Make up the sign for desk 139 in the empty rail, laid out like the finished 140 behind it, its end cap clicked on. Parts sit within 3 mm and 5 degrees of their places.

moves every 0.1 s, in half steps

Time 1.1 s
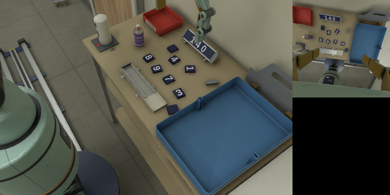C554 R518619400500600500554500416176e439454365

R500500500500500500460
R500506506500500500460
R500516516500500500460
R500534531500500500460
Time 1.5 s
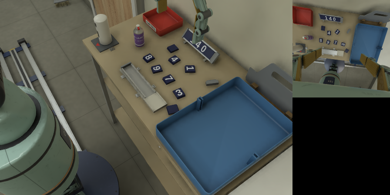C554 R518621402500600500554500416155e440455366

R502550548500500500460
R504566565500502500460
R501576575500504500460
R500580579502502499460
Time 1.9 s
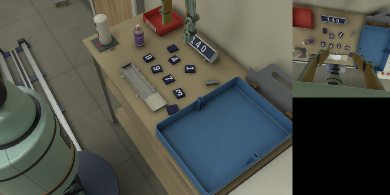C554 R518636417499600498552499415097e451461378

R501582581504502499460
R502582579504502499460
R502582579504502499471
R501580581505502497500
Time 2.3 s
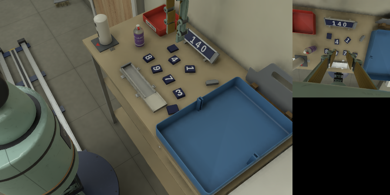C554 R519655434499600498551499414047e463472394

R501580581505504497500
R501582581
R502582579505502497500
R503580575505502497500
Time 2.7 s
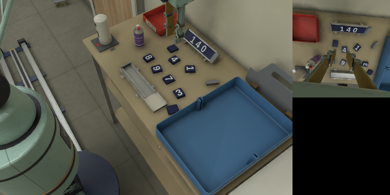C554 R519673452499600498549499413047e472485412

R503576567504502499500
R501570550
R500564531
R500548515
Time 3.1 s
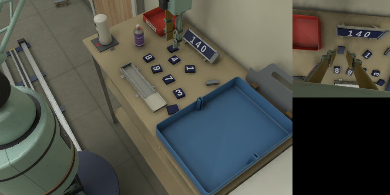C554 R519688461499600498548499412047e479498425

R503532505
R500516500
hold
hold
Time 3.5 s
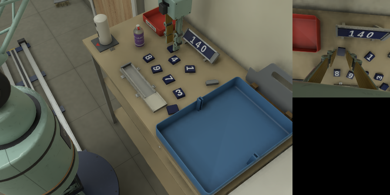C554 R519691462500600500548500412047e481501426

hold
R501502498
R500512500
R502524501
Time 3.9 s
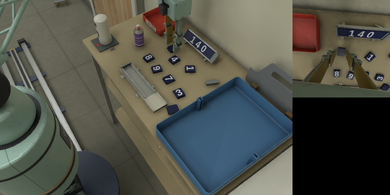C554 R519693462500600500548500412047e481502426

R501524502
R500518500
R500510500
hold
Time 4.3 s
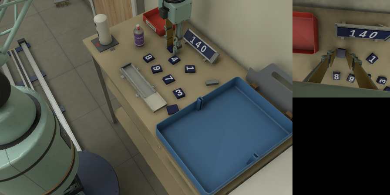C554 R520696462500600500548500412047e483505428

hold
R500498500501500498460
R500500500500500500460
R498500499500500500460
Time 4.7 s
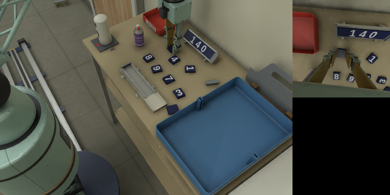C554 R520696462500600500548500412035e483505428

R500500500500500500461
hold
hold
hold
hold
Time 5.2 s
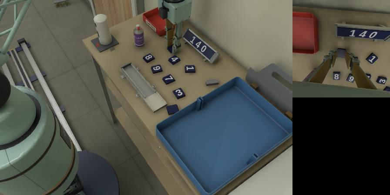C554 R520696462500600500548500412035e483505428

R500486500
R499468498
R494446484
R489436464
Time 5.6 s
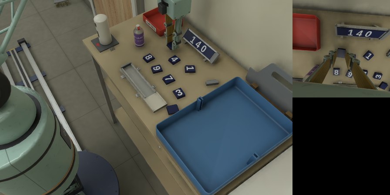C554 R519688459501600500548500412035e480499425

R479450430
R470478403499498502500
R465496389498496501500
R464498387
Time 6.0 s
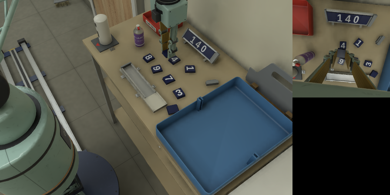C554 R512682438501600502550501413035e477489412

R463500389495496503500
R464502387
R463500389495498503500
R463500389496496501500
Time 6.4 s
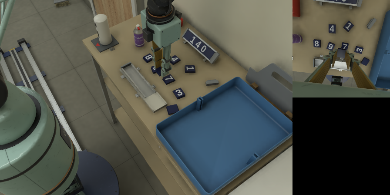C554 R504682414501600502552501415035e479484399

R463502391
R465504396497498503500
R472520416497498503500
R478538441
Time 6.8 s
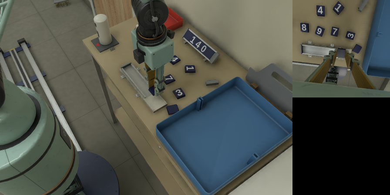C554 R498685393501600501553500415035e484482387

R487546472
R494540490
R499528498
R500518500
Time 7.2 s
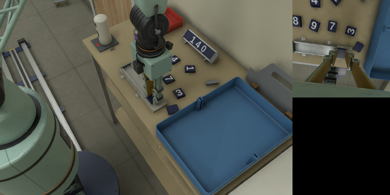C554 R497693390500600500554500416035e492490388

hold
hold
hold
hold
hold
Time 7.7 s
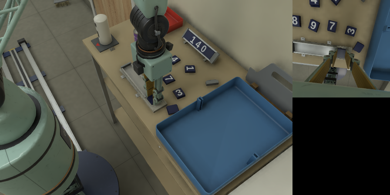C554 R497693390500600500554500416035e493491389

R495502505
R491502512
hold
hold
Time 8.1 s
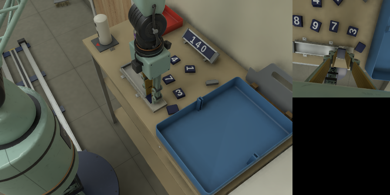C554 R496693392500600500554500416035e492491390

hold
R493502513
R483502526
R475502541
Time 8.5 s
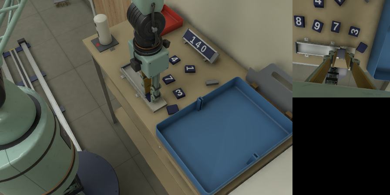C554 R494693395500600500554500416035e491491393

R472502544
R476500537
R485500525501498502510
R493500511501500502505
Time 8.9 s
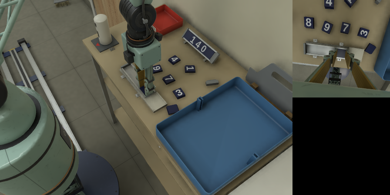C554 R489693403500600500554499416035e486491402

hold
hold
hold
hold
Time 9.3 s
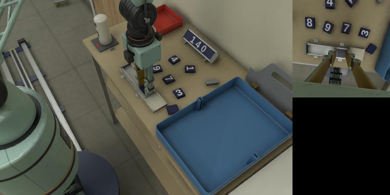C554 R489693403500600500554500416040e487491401

R500488500
R504472501
R516454508500504500500
R536448520500510500506
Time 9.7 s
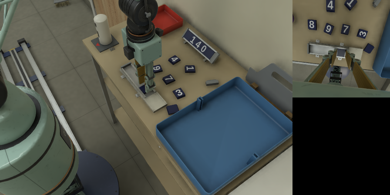C554 R490687403500600500553500415040e482485398

R563464537500522500500
R586488550500532500500
R599502557500538500500
R599502557500538500500
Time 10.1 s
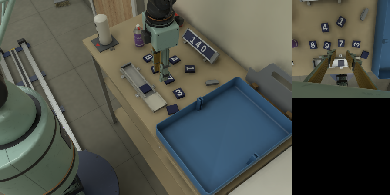C554 R507683413499600499533500406046e481484398

R599500557501538498500
R599504555501538496500
R590510551503534497500
R578522543503528497500
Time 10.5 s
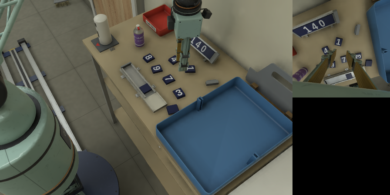C554 R528683425498600499505499400046e487491401

R554536531502518494500
R528544518502508494500
R511540507503504495500
R504526501
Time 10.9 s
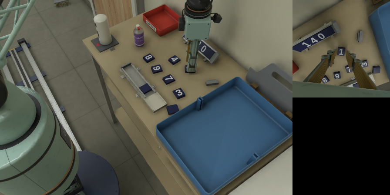C554 R536692429499600499496499400046e494500405

R500512500
hold
hold
hold
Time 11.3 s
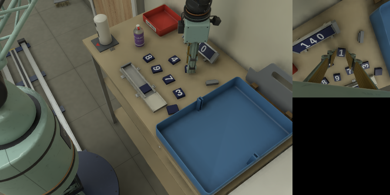C554 R536693429500600500496500400046e495500405

R498508499
R498514499
R500516500
R500510500500498500500
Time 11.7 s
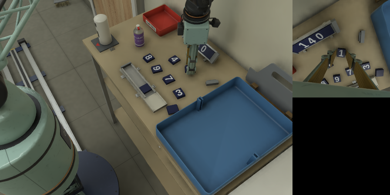C554 R536695429500600500496500400046e496502406

R500506500
R500502500500500500500
hold
R500500500500500500460
R500500500500500500460
R500500500500500500460
hold
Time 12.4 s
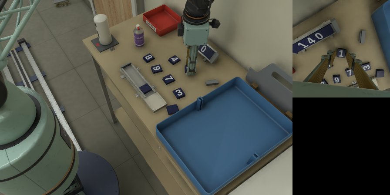C554 R536696429500600500497500400046e497503406

hold
hold
R500500500500500500464
hold
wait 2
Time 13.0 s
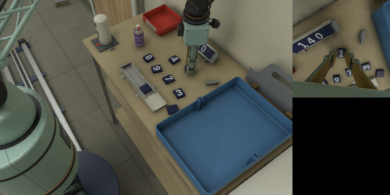C554 R536696429500600500497500400035e497503406

R500484500
R497466497
R482442483500494500500
R465434466499484502500
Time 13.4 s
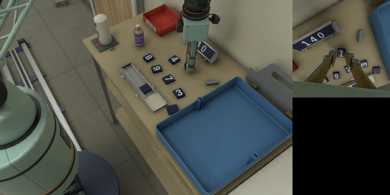C554 R534689428501600500499500400035e492497403

R441452441499472502500
R423482422499464502500
R413498413498460501500
R412500411497460503500
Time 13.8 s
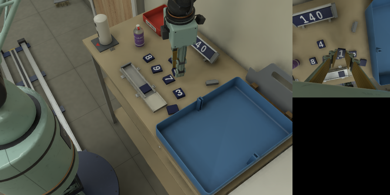C554 R519683412502600502524501403035e485486394

R411500413497460503500
R415504416497462505500
R428516429495470505500
R444534446497478505500
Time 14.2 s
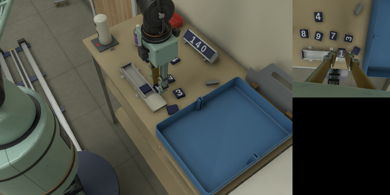C554 R501684394502600501550500413035e484482386

R466544470
R488542489
R499530498
R499518502
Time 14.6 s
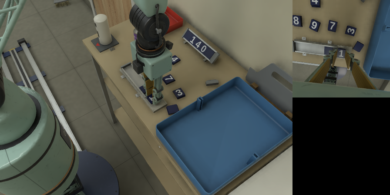C554 R496692390499600500554501416035e492490388

R496506507
R495502513
R494502509
hold
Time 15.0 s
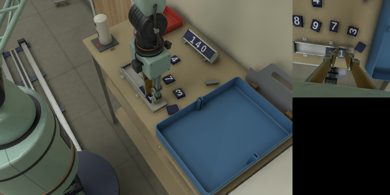C554 R495693392500600500554500416035e492491390

hold
hold
hold
R493502513
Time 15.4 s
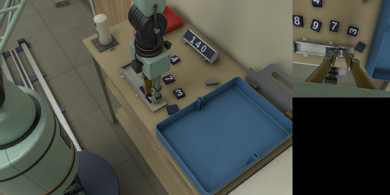C554 R495693392500600500554500416035e492491390

R483502526
R475502539498498499500
R472500542
R476500535
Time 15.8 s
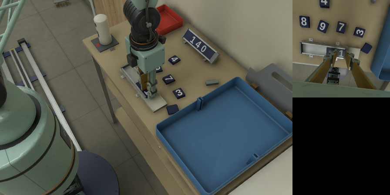C554 R491693400500600499554499416035e488491399

R486500523502500501510
R493500511502500501505
hold
R501500498502500501500
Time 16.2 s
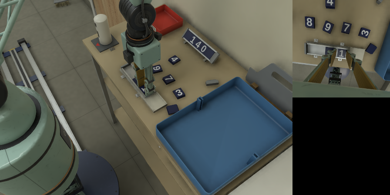C554 R488693403500600499554499416045e486491402

R502500499
hold
hold
hold
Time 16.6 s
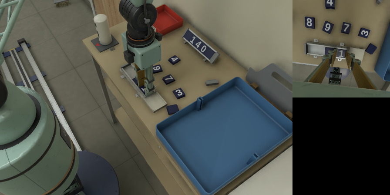C554 R489693403500600500554500416040e487491401

R500484500
R502468501500496500500
R515456498500480500500
R534454497500462500506
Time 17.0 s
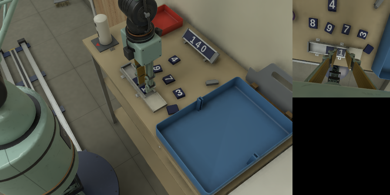C554 R490687403500600500560500420040e482485398

R547466494500446500500
R553486493500436500500
R558500492499430502500
R558500491500430500500
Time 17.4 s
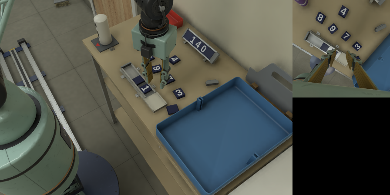C554 R500683401500600500586500449046e482482391

R560498491501428498500
R558502491501428498500
R558508491499428498500
R556516492499430498500
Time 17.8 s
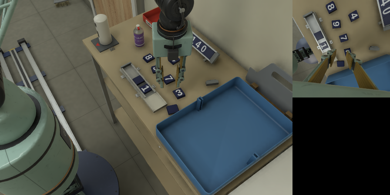C554 R514683399499600500600501510046e487485387

R545532493501444498500
R533546494501460496500
R518542496499480496500
R506528500
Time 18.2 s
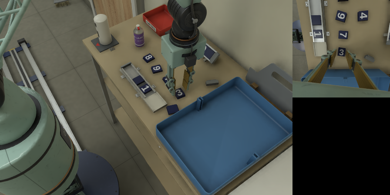C554 R522692398499600500591501541046e496492387

R500512500
R500504500501500498500
hold
hold
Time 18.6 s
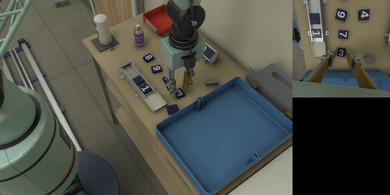C554 R522693398500600500591500541046e497494388

R500506500
R500512500
R500516500
R498512499
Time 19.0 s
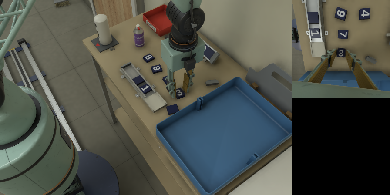C554 R522695398500600500591500541046e498495388

hold
R500502500
R501500498500500500460
R500500500500500500460
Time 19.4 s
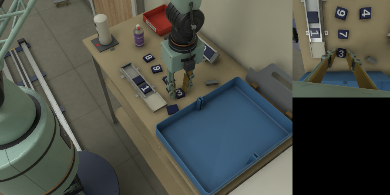C554 R522696398500600500591500541046e499496389

R500500500500500500460
R500500500500500500460
hold
hold
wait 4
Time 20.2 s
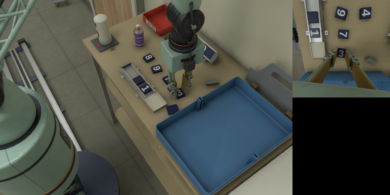C554 R522696398500600500591500541035e499496389

R500486500
R498470499500504500500
R490452497500520500500
R483446495500542500500
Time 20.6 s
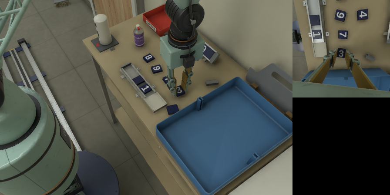C554 R521690398501600500594499535035e494491387

R468454489499560502500
R458472487499572502500
R454486486499576502500
R450494485499578502500
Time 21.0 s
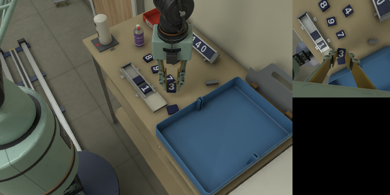C554 R512683395501600500598499483035e486483384

R448500484499578502500
R448502484499578502500
R450510485499574502500
R456528486499566502500
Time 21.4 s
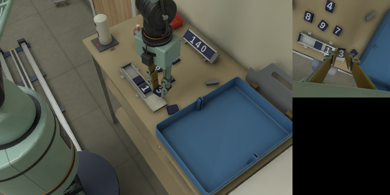C554 R503683392501600500576499435035e484482385

R468540489499550502500
R483540495499524502500
R494530498
R500522500
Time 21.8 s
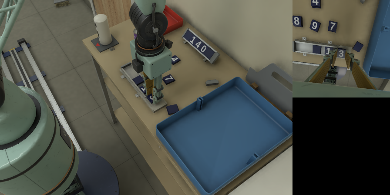C554 R497692390500600500554500416035e492489388

R499512504
R495504511
R493502513
hold
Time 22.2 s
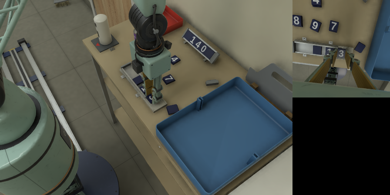C554 R496693392500600500554500416035e492490390

hold
hold
R491502512
R483502526
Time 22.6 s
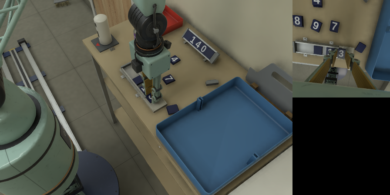C554 R495693393500600500554500416035e492491391

R475502539
R472500542
R476500537
R485502525499500502510
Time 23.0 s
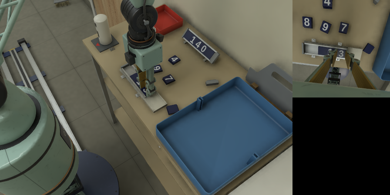C554 R490693402500600499554499416035e487491401

R493500511502500501505
R497500503
hold
hold
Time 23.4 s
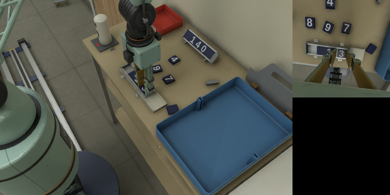C554 R489693403500600500554500416040e486491402

hold
hold
hold
R500486500
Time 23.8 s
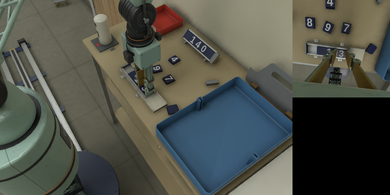C554 R489693403500600500554500416040e486491402

R501472502
R508454519500506500500
R518448542500512500506
R529464572499520502500
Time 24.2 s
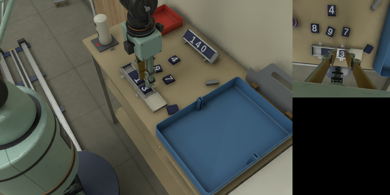C554 R490686406501600500551500414040e477482399

R540490593499528502500
R542510600499530502500
R535518588500526500500
R525534562502518499500
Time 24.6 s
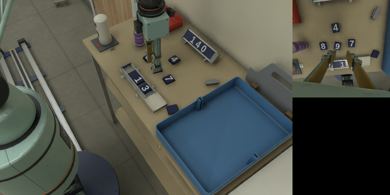C554 R499684427499600498531499405046e475486409

R514548535504510499500
R505540514
R501526504
R500512500
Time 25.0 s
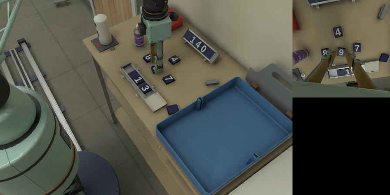C554 R501692431499600499527499404046e480493415

R500504500
hold
hold
R500508500
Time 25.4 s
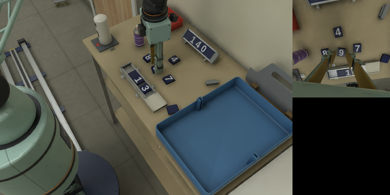C554 R501693431500600500527500404046e480493415

R500516500
R500516500
R498510499
R500506500
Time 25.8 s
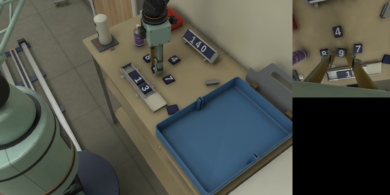C554 R501696431500600500527500404046e482496417

hold
R500500500
R498500499500500500460
R500500500500500500460
R500500500500500500460
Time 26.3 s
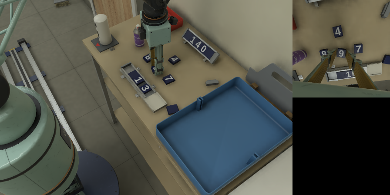C554 R500696431500600500527500404046e482496417

hold
R500500500500500500465
hold
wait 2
R500484500
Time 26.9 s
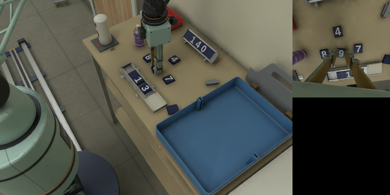C554 R500696431500600500527500404035e482496417

R499466496
R498444477500494500500
R496434453500488500500
R493450417500482500500
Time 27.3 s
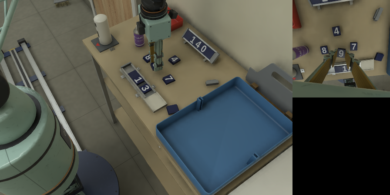C554 R500685426500600501531501405035e476486408

R490480390498478501500
R489500377498476501500
R488504379496476501500
R488518397496476501500
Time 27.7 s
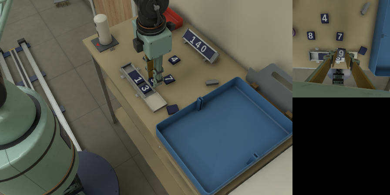C554 R498683401501600501547501411035e481482391

R488534427497482503500
R495538464497490503500
R503534488
R504528499
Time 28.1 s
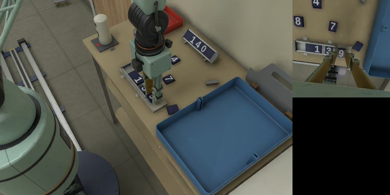C554 R496690390500600501554500416035e491488387

R501518502
R496508507
R493502511
R494502509
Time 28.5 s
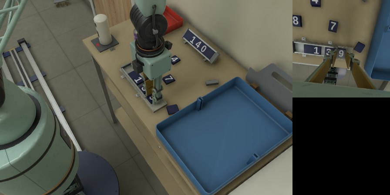C554 R496693391500600500554500416035e492491390

hold
hold
hold
R493502513
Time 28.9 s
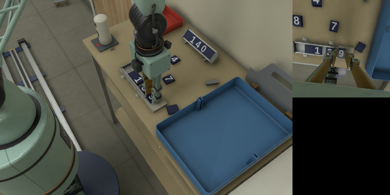C554 R496693392500600500554500416035e492491391

R483502526
R475502539
R472500544
R476500537
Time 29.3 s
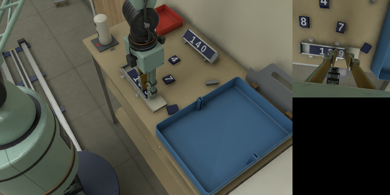C554 R492693398501600499554499416035e488491399

R483500525501500502510
R493500511501500502505
R499500504
hold
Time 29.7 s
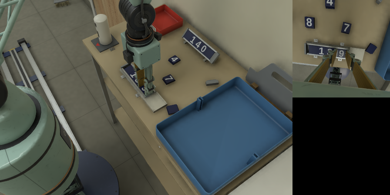C554 R488693403500600499554499416040e486491402

R500500500502500501500
R500500500
hold
hold
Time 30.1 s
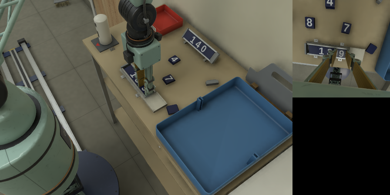C554 R489693403500600500554500416040e487491402

R500486500
R503470497500496500500
R514454487500482500500
R527450476500468500510
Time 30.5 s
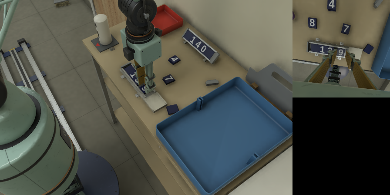C554 R489689402500600500556500417040e482485397

R533464467499456502500
R536486464499450502500
R541500463500450500500
R544498460500446500500
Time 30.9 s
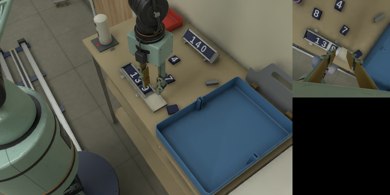C554 R498683394500600500584500445050e482481387

R546498458500440500500
R549500457500438500500
R549504455500436500500
R547508454499436498500
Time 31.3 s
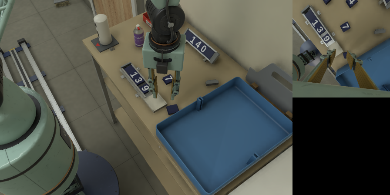C554 R508683385499600501599501490050e488482377

R542520459499446498500
R529536470499462498500
R520544480499478498500
R508534492
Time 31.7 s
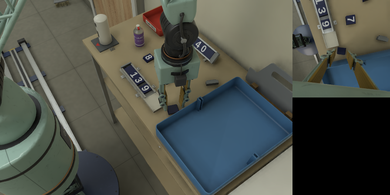C554 R515690378499600501598501521050e497489372

R501520498
hold
R498502499
hold
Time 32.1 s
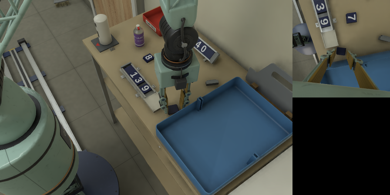C554 R515692378500600500598500521050e499491373

hold
R501508498
R499514498
R501516498
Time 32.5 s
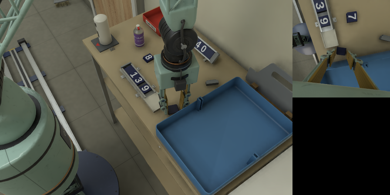C554 R515693377500600500598500521050e500492373

R498512499
hold
hold
hold
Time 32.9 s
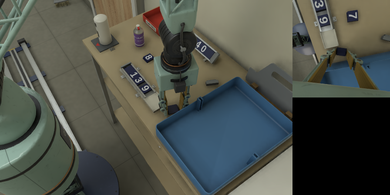C554 R515695377500600500598500521050e502494374

R502500501500500500460
R500500500500500500460
R500500500500500500460
R500500500500500500463
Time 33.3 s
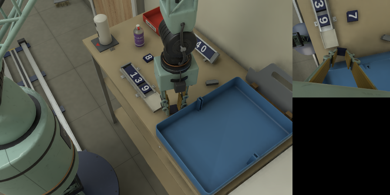C554 R515695377500600500598500521036e502494374

hold
hold
R500486500
R495470503500496500500
R473460516500482500500
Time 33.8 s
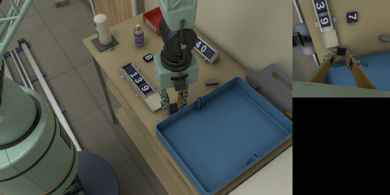C554 R514692378500600500598500522035e499491373

R452464533500468500500
R434478545500460500500
R430496548499458502500
R447516536499470502500
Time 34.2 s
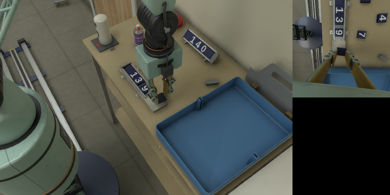C554 R502687387501600500588499548035e489485382

R468530519499484502500
R486532505
R496520501
hold
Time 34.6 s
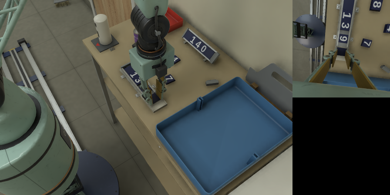C554 R497692389500600500584500554035e493490387

R500502500
hold
hold
R497502505
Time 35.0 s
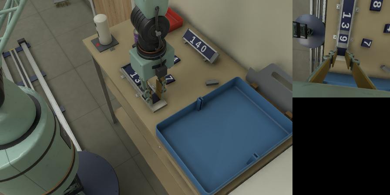C554 R497692389500600500584500554035e493490387

R494502509
R493502513
R495502511500500500510
R497502505
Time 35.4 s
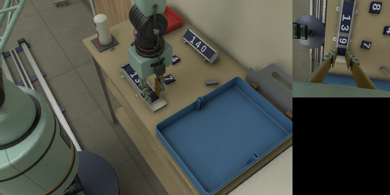C554 R496692391500600500584500554035e492490389

hold
hold
hold
hold
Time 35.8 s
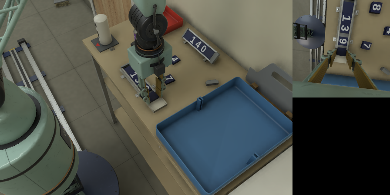C554 R496693391500600500584500554046e492490389

R500484500
R504468501500500500515
R525454507500504500500
R554454514500510500500
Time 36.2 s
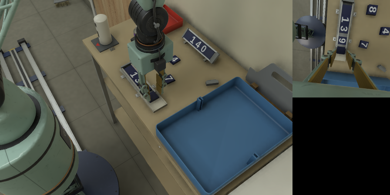C554 R498687392501600500585499553046e487485387

R585470522499518502500
R608490529499524502500
R618504531500526500500
R618502531501528498500
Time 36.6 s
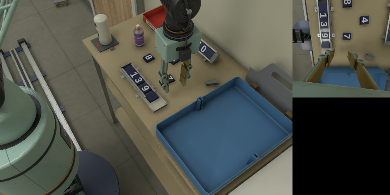C554 R520683397499600500592501538061e489485384

R618500529501528496500
R618502529501528496500
R610506529501526496500
R603514527499522496500
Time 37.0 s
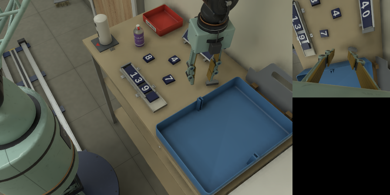C554 R545683404498600500598502518061e497493385

R573532519500514494500
R544546512502508494500
R521544506
R506530502
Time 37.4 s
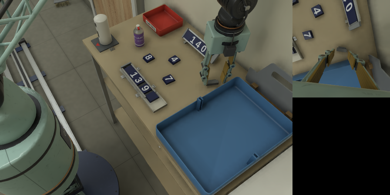C554 R556690407498600499599502511061e506502387

R498512499
hold
hold
hold
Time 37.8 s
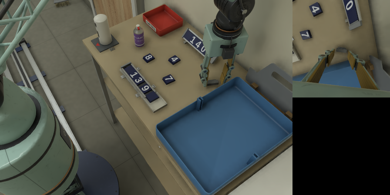C554 R556692407500600500599500511061e506503388

R500508500
R500516500
R500516500
R500512500
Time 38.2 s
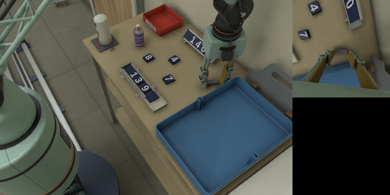C554 R556695407500600500599500511061e507504388

hold
hold
hold
R500500500500500500460
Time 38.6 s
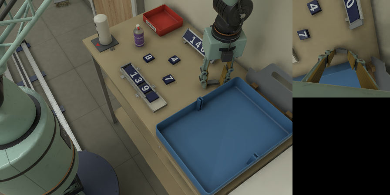C554 R556695407500600500599500511061e508505388

R500500500500500500460
R500500500500500500460
R500500500500500500460
R500500500500500500490
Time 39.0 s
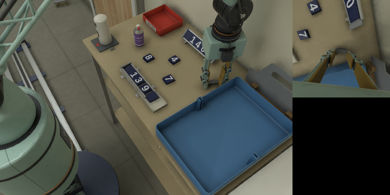C554 R556695407500600500599500511049e508505388

R500500500500500500490
R500500500500500500490
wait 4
R500486500
R499470498
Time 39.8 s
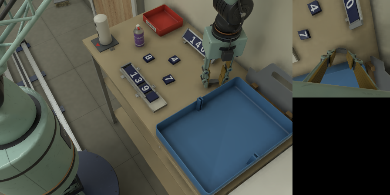C554 R556695407500600500599500511049e507504388

R486448492500498500500
R467440485500492500500
R435454473500484500500
R411478460499478502500
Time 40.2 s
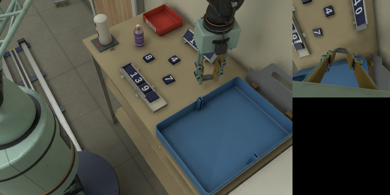C554 R548683403501600500598499517049e498493384

R398496455499474504500
R394498454499472504500
R394500454497472503500
R394502454497474505500
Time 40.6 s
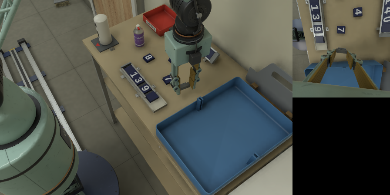C554 R526682393502600501593497537049e490485380

R398502457498474506500
R403504458498476506500
R422518465499484504500
R446536478497490503500
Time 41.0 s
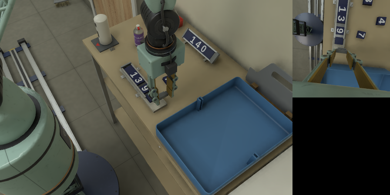C554 R504685383502600501585498553049e488483378

R472542488
R488536497
R498526499499500502500
R499516502
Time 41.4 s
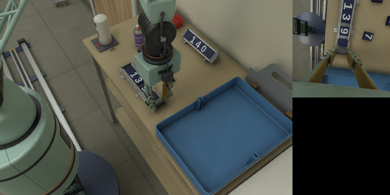C554 R502692383500600500584500554049e495489380

R494506507
R490502516
R486502523
R485502527
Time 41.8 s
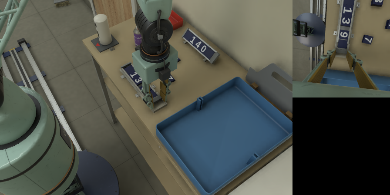C554 R499693386500600500584500554049e494490384

R483502525
R486502523
R489502520
R492502514
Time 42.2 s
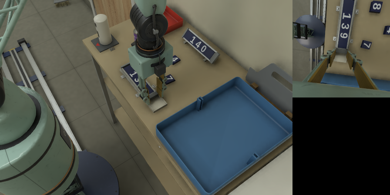C554 R496693391500600500584500554049e492490389

R496502507
hold
hold
R499502504
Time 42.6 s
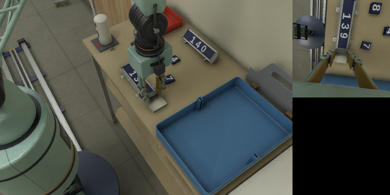C554 R496692391500600500584500554049e492490390

R497502505
R496502507
R496502507
R496502507
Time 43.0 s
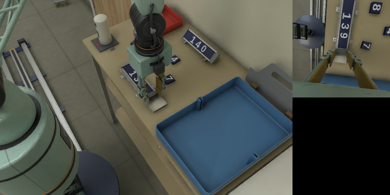C554 R496692391500600499584500554049e492490390

hold
R497502505
R499500502
hold
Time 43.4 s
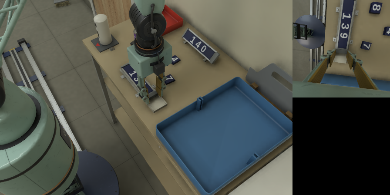C554 R496692391500600500584500554049e492490390

hold
R497500505
R496502509
R493502511
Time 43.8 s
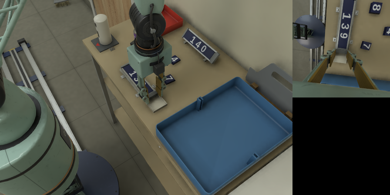C554 R496693392500600499584500554049e492490391

R493502511
hold
hold
R497500503
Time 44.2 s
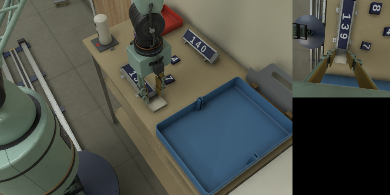C554 R496693392501600499584500554049e491490391

R500500500
R500500500
hold
hold
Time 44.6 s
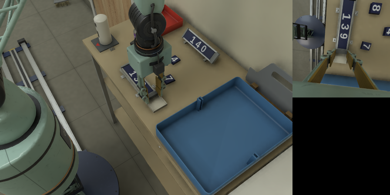C554 R496693392500600500584500554049e492490391

hold
R500500500
R506500491
R511500482500500500510
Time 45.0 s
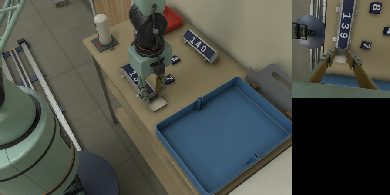C554 R496693391500600500584500554049e492490390

R510500486500500500508
hold
hold
hold
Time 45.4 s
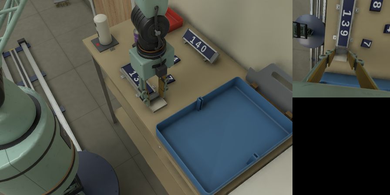C554 R497693389500600500584500554057e493490388

hold
R501500498
R501500496
hold
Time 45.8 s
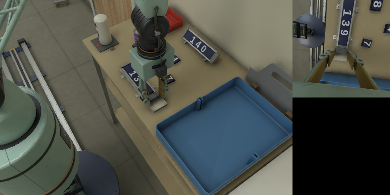C554 R497693389500600500584500554057e493490387

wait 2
R500500500500500500460
R500500500500500500460
R500500500500500500460
R500500500500500500460
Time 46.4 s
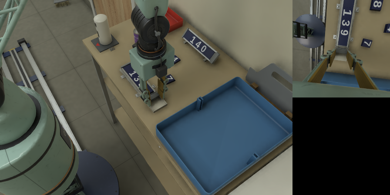C554 R497693389500600500584500554049e493490387

R500500500500500500490
R500500500500500500490
R500500500500500500490
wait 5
R499502504
R496502507
R493502513
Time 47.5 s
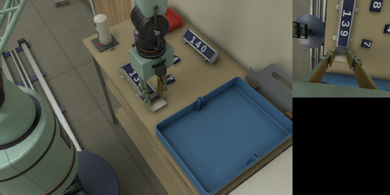C554 R497693390500600500584500554049e493490388

R493502513
R494502509
R497502503
hold
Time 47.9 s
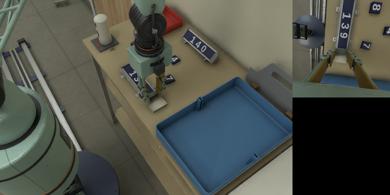C554 R496693391500600500584500554049e492490390

hold
R497502505
R496502507
R496502507
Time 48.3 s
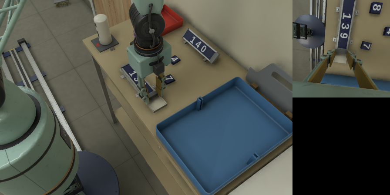C554 R496693392501600499584500554049e492490391

hold
R499502504
R499502502
R499502502
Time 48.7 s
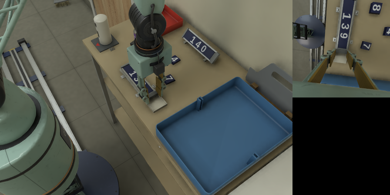C554 R496693392500600500584500554049e492490390

R499502502
hold
hold
R499502502500500500511
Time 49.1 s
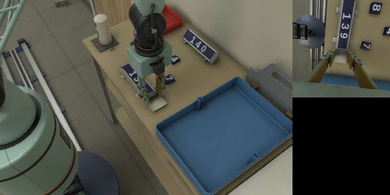C554 R496693392500600500584500554049e492490390

hold
hold
hold
hold
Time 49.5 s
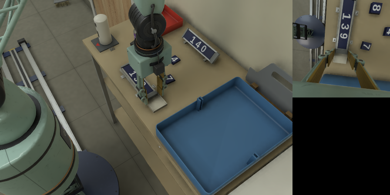C554 R496693392500600500584500554060e492490391

hold
R500492500
R500480500
R498462499
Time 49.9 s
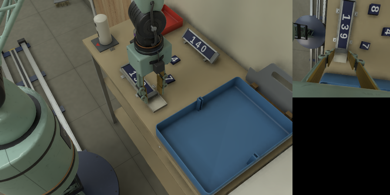C554 R496691392500600500584500554060e490488389

R496442499
R491428496
R484422492
R478428488499500502500
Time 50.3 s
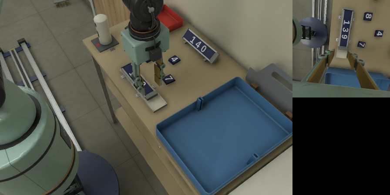C554 R494676391501600500584499554060e475475383

R476442488
R480460491
R485474494
R491486496
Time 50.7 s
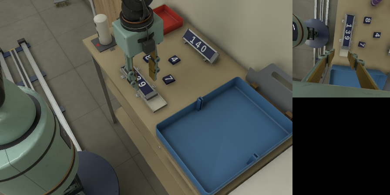C554 R489665389501600500584499554060e463467377

hold
hold
hold
hold
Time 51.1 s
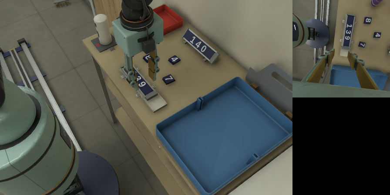C554 R489665389500600500584500554060e463466376

hold
hold
hold
hold
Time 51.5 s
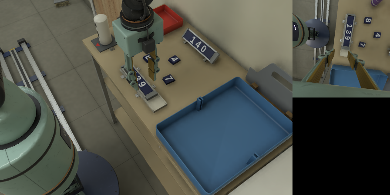C554 R489665389500600500584500554060e463466376

hold
hold
hold
hold
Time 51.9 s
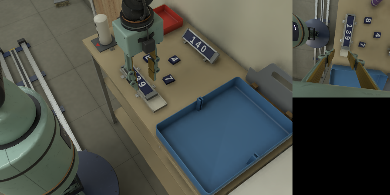C554 R489665389500600500584500554060e463466376

done
